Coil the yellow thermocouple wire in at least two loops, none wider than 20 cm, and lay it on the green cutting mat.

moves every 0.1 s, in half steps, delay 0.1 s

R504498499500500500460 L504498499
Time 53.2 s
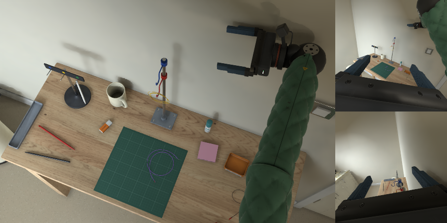C567 R536714389405514527528500596110e545697257 L512752198486507599599510513110e479844076

R493524494498502494460
R480566487494504485460
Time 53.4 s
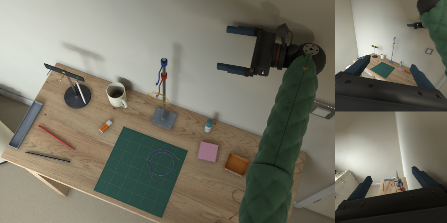C567 R535718389406518528529501596085e544698257 L512752198486507599599510513110e479844076

R468596479492506480460
R465604477491508478470e435560472
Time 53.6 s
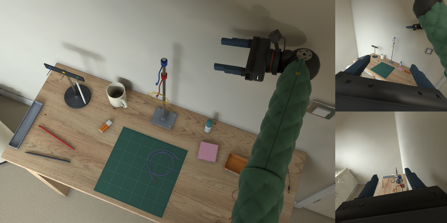C567 R532726387407524529530501595055e538703255 L512752198486507599599510513110e479844076

R467604477493508477500e438560469
R469604478493508477500e439564471
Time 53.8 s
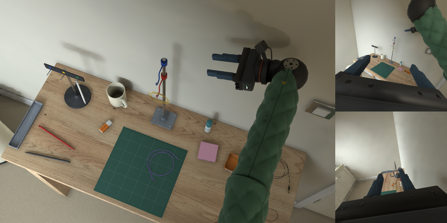C567 R528737385410532531533501594044e532708252 L511752199486507599599510513110e479844076

R471604477491508478500e439568471
R470602480491508478500e441570472
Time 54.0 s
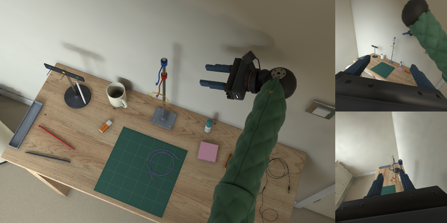C567 R525749383414540533536502593044e527714249 L512752198486507599599510513110e479844076

R468606479490508476500e442576469
R468606480490508476500e446576468
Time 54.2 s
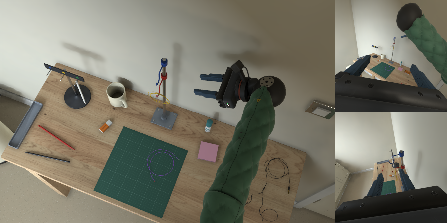C567 R521760381419548534539502592044e521721246 L512752198486507599599510513110e479844076

R469602482490508476500e450576473
R470596489491508478500e455574479 L503496501
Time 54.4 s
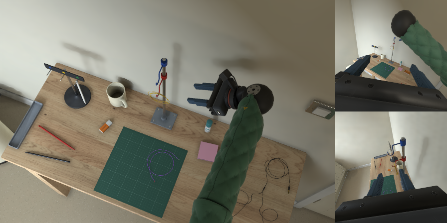C567 R517771379424556534542502591044e517728243 L511752198486507599599510513110e479844076

R472590500492508480500e459570490
R474578517493506481500e465564505
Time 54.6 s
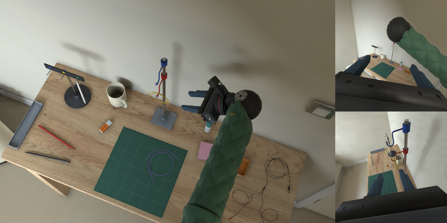C567 R514781379430562534545501590044e513734242 L511752198486507599599510513110e479844076

R472568531493504483500e471560520
R471560546494504485500e476554531
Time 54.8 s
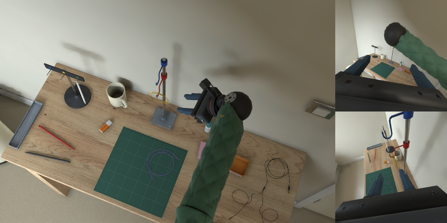C567 R510788381434567533546501589044e510740244 L511752198486507599599510513110e479844076

R479540539496504491500
R493518520
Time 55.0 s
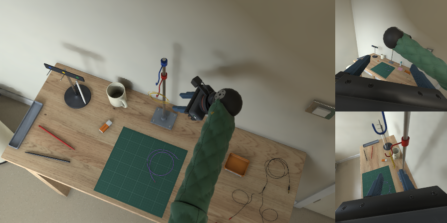C567 R508793386438571533547500588044e509743248 L511752198486507599599510513110e479843076

hold
hold
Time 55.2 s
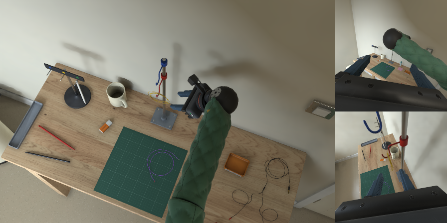C567 R507794387438571533547500588044e509743248 L511752199486507599599510513110e479843076

hold
hold
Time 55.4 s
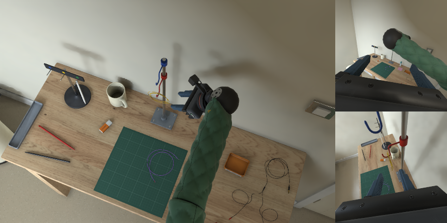C567 R508794386438571533547500588044e509743248 L512752198486507599599510513110e479843076

hold
R503496503
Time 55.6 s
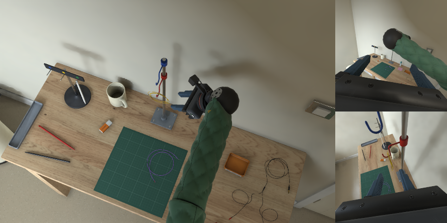C567 R508794386438571533548500588044e509743248 L511752198486507599599510513110e479844076

hold
hold
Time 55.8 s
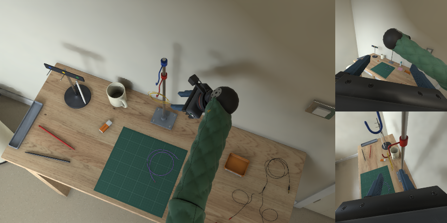C567 R508794387438571533548500588044e509743248 L511752198486507599599510513110e479843076

R504498500
hold
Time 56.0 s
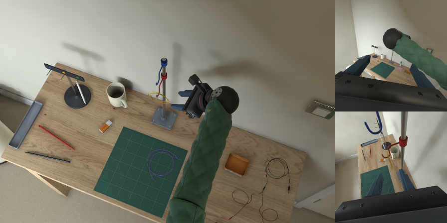C567 R508794387438571533548500588044e509743248 L512752198486507599599510513110e479843076

R499502503500500500492
R483520511
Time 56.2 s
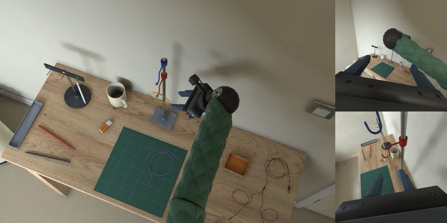C567 R508794387438571533548500588044e509743248 L512752198486507599599510513110e479843076

R468538522502500499486
R462544524
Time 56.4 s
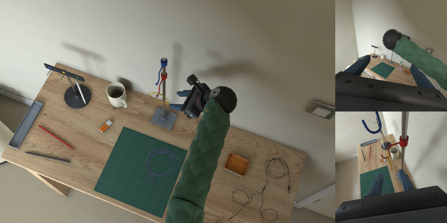C567 R504797389438571534547500588044e508747250 L512752198486507599599510513110e479844076

R468536522
R476526516
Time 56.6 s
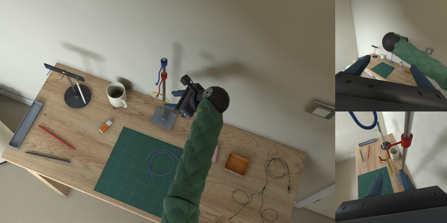C567 R500802391438571534547499588030e507750251 L511752198486507599599510513110e479844076

R485520510
R493508503
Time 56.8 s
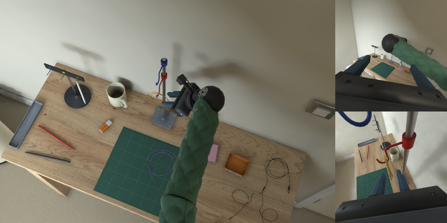C567 R498805393438571534548499588030e506752252 L512752198486507599599510513110e479843076

hold
hold
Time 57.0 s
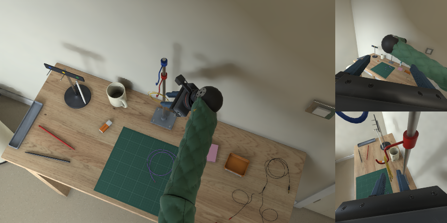C567 R498805393438571534548499588030e506752252 L512752198486507599599510513110e479843076

R503498501500500500470
R503498501
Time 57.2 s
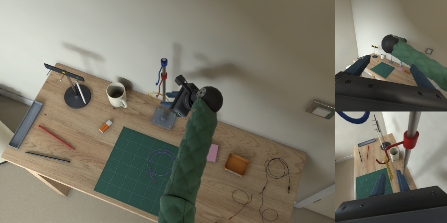C567 R498805393438571534548499588030e506752252 L512752198486507599599510513110e479843076

hold
hold
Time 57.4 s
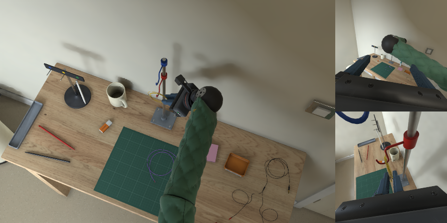C567 R498805393438571534548499588001e506752252 L511752198486507599599510513110e479843076

hold
hold
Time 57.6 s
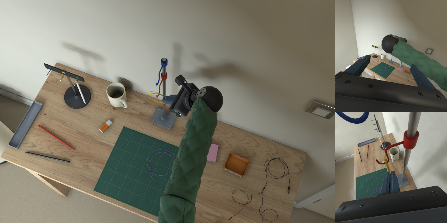C567 R498805393438571534548499588001e506752252 L511752198486507599599510513110e479843076

hold
hold
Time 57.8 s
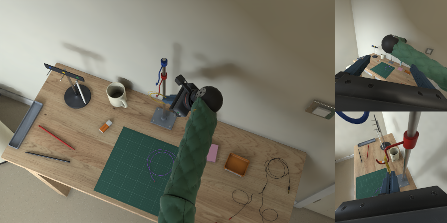C567 R498805393438571534548499588001e506752252 L512752198486507599599510513110e479843076

hold
hold
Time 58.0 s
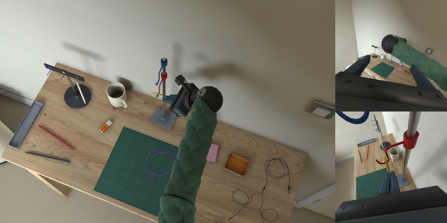C567 R498805393438571534548499588001e506752252 L511752198486507599599510513110e479843076

R501482497e502496499
R500464496
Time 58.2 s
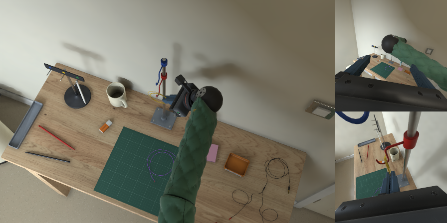C567 R498803392438571534547499588001e506751252 L511752198486507599599510513110e479843076

R500458489
R497464482
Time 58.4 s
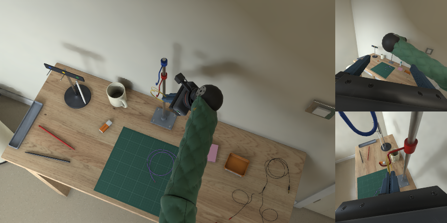C567 R497800392438571534548499588001e507749251 L512752198486507599599510513110e479843077

R491470473
R488478464
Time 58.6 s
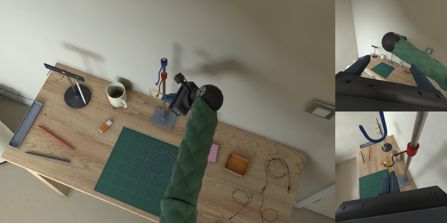C567 R496797389438571534548499588001e507748248 L512752198486507599599510513110e479843076

R484492455496500501500
R479504448492502501500
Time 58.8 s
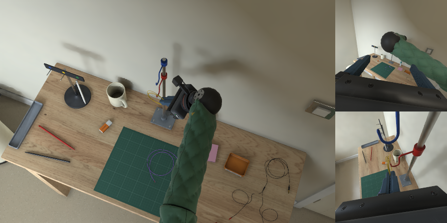C567 R494796384438571533548500588001e507748243 L511752198486507599599510513110e479843077

R475522448487506501500e494512457
R467538446482508503500e493514462
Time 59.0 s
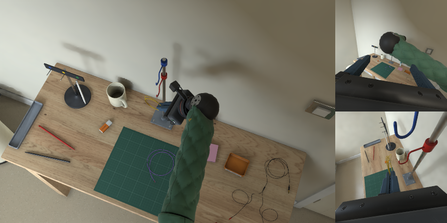C567 R491798379438572532549504587001e506748238 L511752198486507599599510513110e479843077

R464556448474510504500e494516474
R463572450465512505500
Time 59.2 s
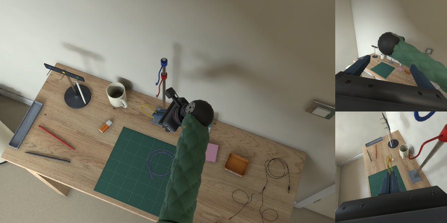C567 R486805372438574526553515583001e506749235 L511752198486507599599510513110e479843076

R459580452464514506500
R459578452464514506500
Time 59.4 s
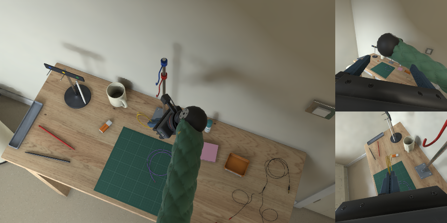C567 R483812368437575521556525579001e505750233 L511752198486507599599510513110e479843077

R459576452464514506500
R460578449463514504500e493518503
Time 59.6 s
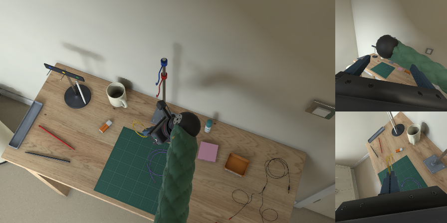C567 R478820363437576514559536572001e505752233 L511752198486507599599510513110e479843076

R461576451463514504500e494516507
R459576452464514506500e493520509
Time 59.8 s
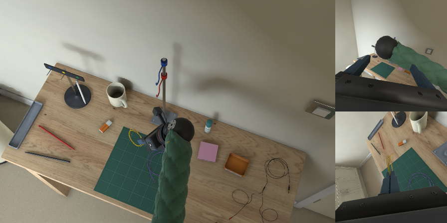C567 R472830356435576506563548561001e505752232 L511752198486507599599510513110e479843076

R460578454464514506500e491524510
R459578452464514506500e491526515
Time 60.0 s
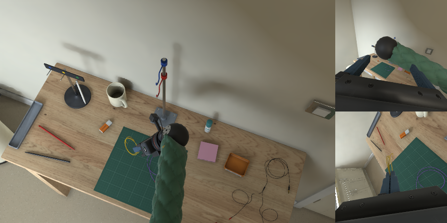C567 R468837353434575501564555554001e504754233 L511752198486507599599510513110e479843076

R459576452464514506500e490528519
R462574453465512505500e491528521
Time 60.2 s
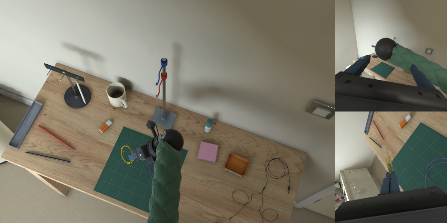C567 R464845348432573495565563543001e503756234 L511752198486507599599510513110e479843077

R466574458467512505500e491528525
R472574464469512504500
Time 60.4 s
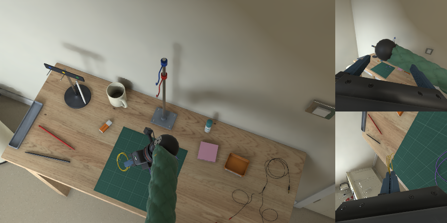C567 R459853343431571489565569532001e503757236 L511752198486507599599510513110e479843077

R482572473472510505500
R489570478476510505500
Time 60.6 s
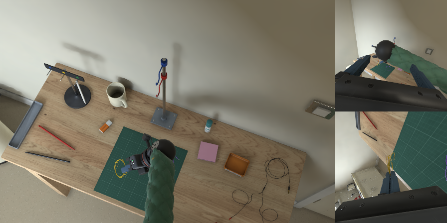C567 R457861340429569485565573522001e502760239 L511752198486507599599510513110e479843077

R497542488486506503500
hold
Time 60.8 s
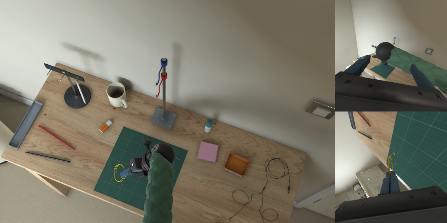C567 R456867338428567482565575516001e502762241 L511752198486507599599510513110e479843077

hold
hold
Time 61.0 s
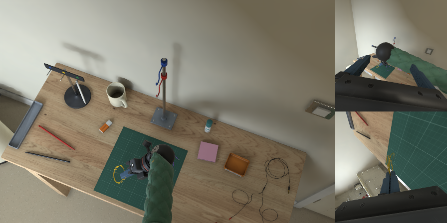C567 R456867338427566482565575516001e502762241 L511752198486507599599510513110e479843077

hold
hold
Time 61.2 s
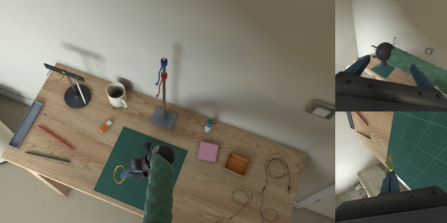C567 R456866338427566482565575516001e502762241 L512752198486507599599510513110e479843076

hold
hold
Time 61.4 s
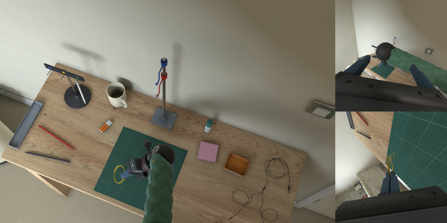C567 R456867338427567482565575516001e502762241 L511752198486507599599510513110e479843077

hold
R505522502
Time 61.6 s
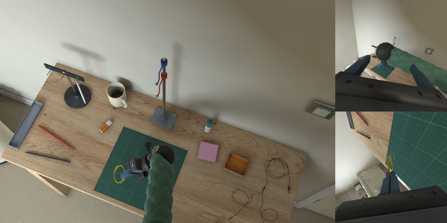C567 R456867338427567482565575516001e502762241 L511752198486507599599510513110e479843077

R506544504
R509552505499500498500
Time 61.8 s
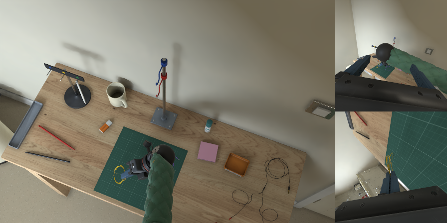C567 R457871338428567482565575516001e501766242 L512752198486507599599510513110e479843077

R510542504
R516534502
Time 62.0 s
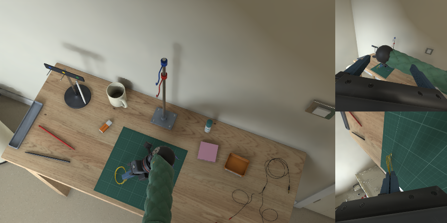C567 R457876339428567482565574516001e500769244 L511752198486507599599510513110e479843077

R517522504e496522517
R512512504e497516514
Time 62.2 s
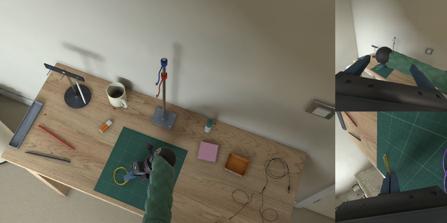C567 R459879339428567482565574516001e500770245 L511752198486507599599510513110e479843077

Re497514510
hold
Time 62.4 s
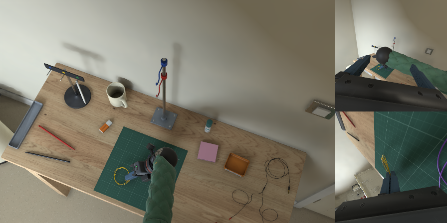C567 R459880339428567482565574516001e500770245 L512752198486507599599510513110e479843076

hold
R503498501500500500513
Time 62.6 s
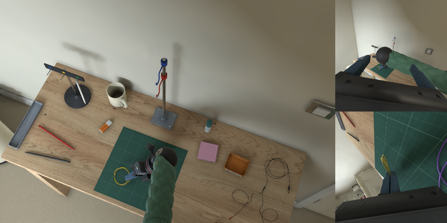C567 R459880339428567482565574516001e500770245 L511752198486507599599510513110e479843076

hold
hold
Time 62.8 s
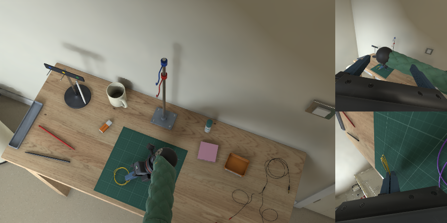C567 R459880339428567482565574516014e500770245 L511752198486507599599510513110e479843076

hold
R505498502
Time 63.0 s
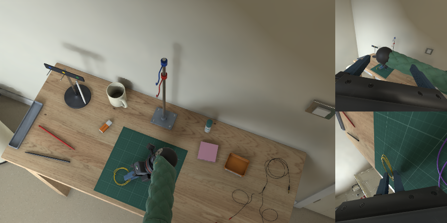C567 R459880339428567482565574516014e500770245 L511752198486507599599510513110e479843076

R517498506
R534496510
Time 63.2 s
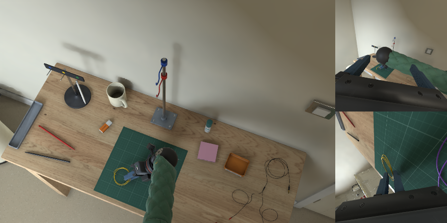C567 R461880340428567482565574516014e500770246 L511752198486507599599510513110e479843076

R543488511
R542476507
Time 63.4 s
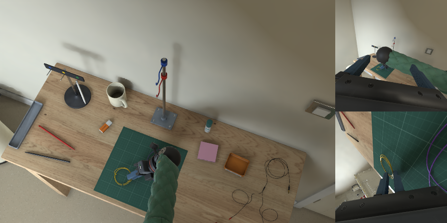C567 R465879340428567482565574516014e500770247 L511752198486507599599510513110e479843076

R533456502
R527440498500500500540
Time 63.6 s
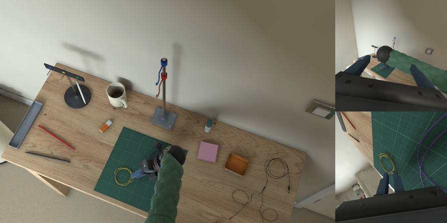C567 R468876341428567482565574516014e501767246 L511752198486507599599510513110e479843076

R520420490500500500540e510458483
R513410484500500500540e514450475
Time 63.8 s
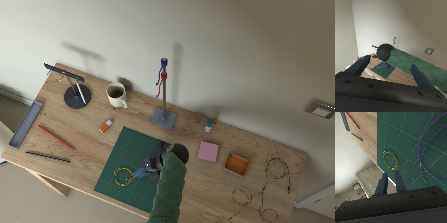C567 R470868340428567483565574516041e502762244 L511752198486507599599510513110e479843076

R507398480500500500539e517442463
R504404479
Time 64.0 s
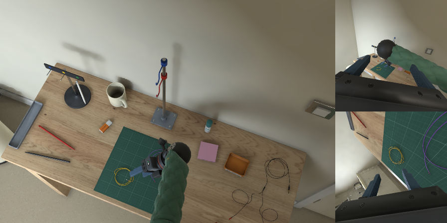C567 R471858337428567483565574516080e504755239 L512752198486507599599510513110e479843076

R503438486
R502478495
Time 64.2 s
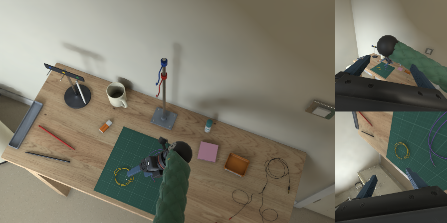C567 R471850335428567483565574516080e505750236 L512752198486507599599510513110e479843077

hold
hold
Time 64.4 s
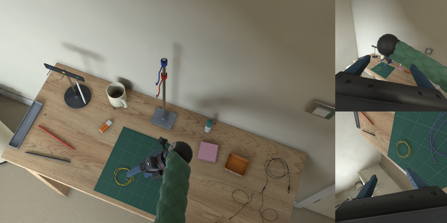C567 R471850335428567483565574516080e505750236 L511752198486507599599510513110e479843077

hold
hold
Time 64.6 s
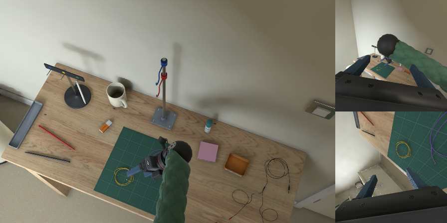C567 R471850336428567483565574516080e505750236 L511752198486507599599510513110e479843077

hold
R502496499
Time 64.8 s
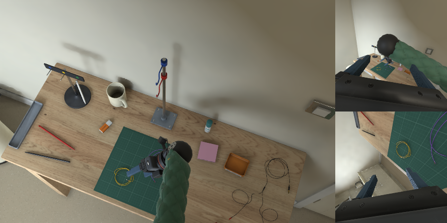C567 R471850335428567483565574516080e505750236 L512752198486507599599510513110e479843077

hold
hold
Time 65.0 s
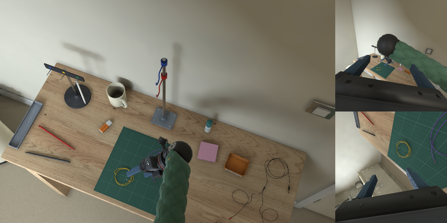C567 R471850335428567483565574516080e505750236 L511752198486507599599510513110e479843077

hold
hold
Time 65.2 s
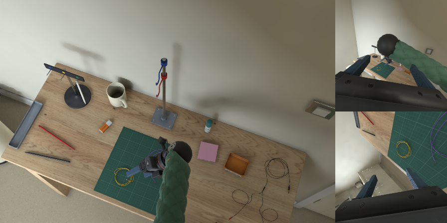C567 R471850335428567483565574516080e505750236 L511752198486507599599510513110e479843077

hold
hold
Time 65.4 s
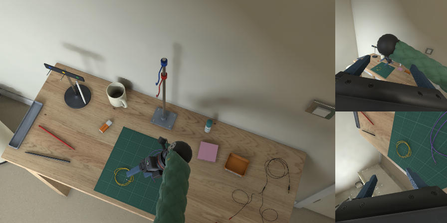C567 R471850335428567483565574516080e505750236 L511752198486507599599510513110e479843077

hold
hold
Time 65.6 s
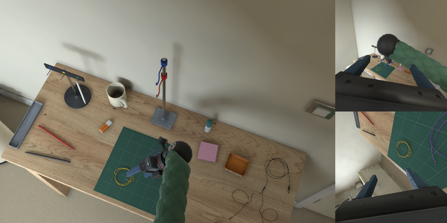C567 R471850335428567483565574516080e505750236 L511752198486507599599510513110e479843077

hold
hold
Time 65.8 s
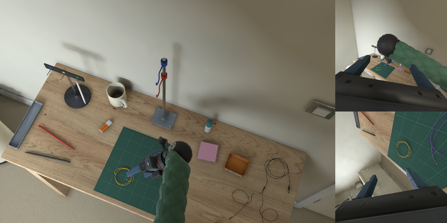C567 R471850335428567483565574516080e505750236 L511752198486507599599510513110e479843077

done
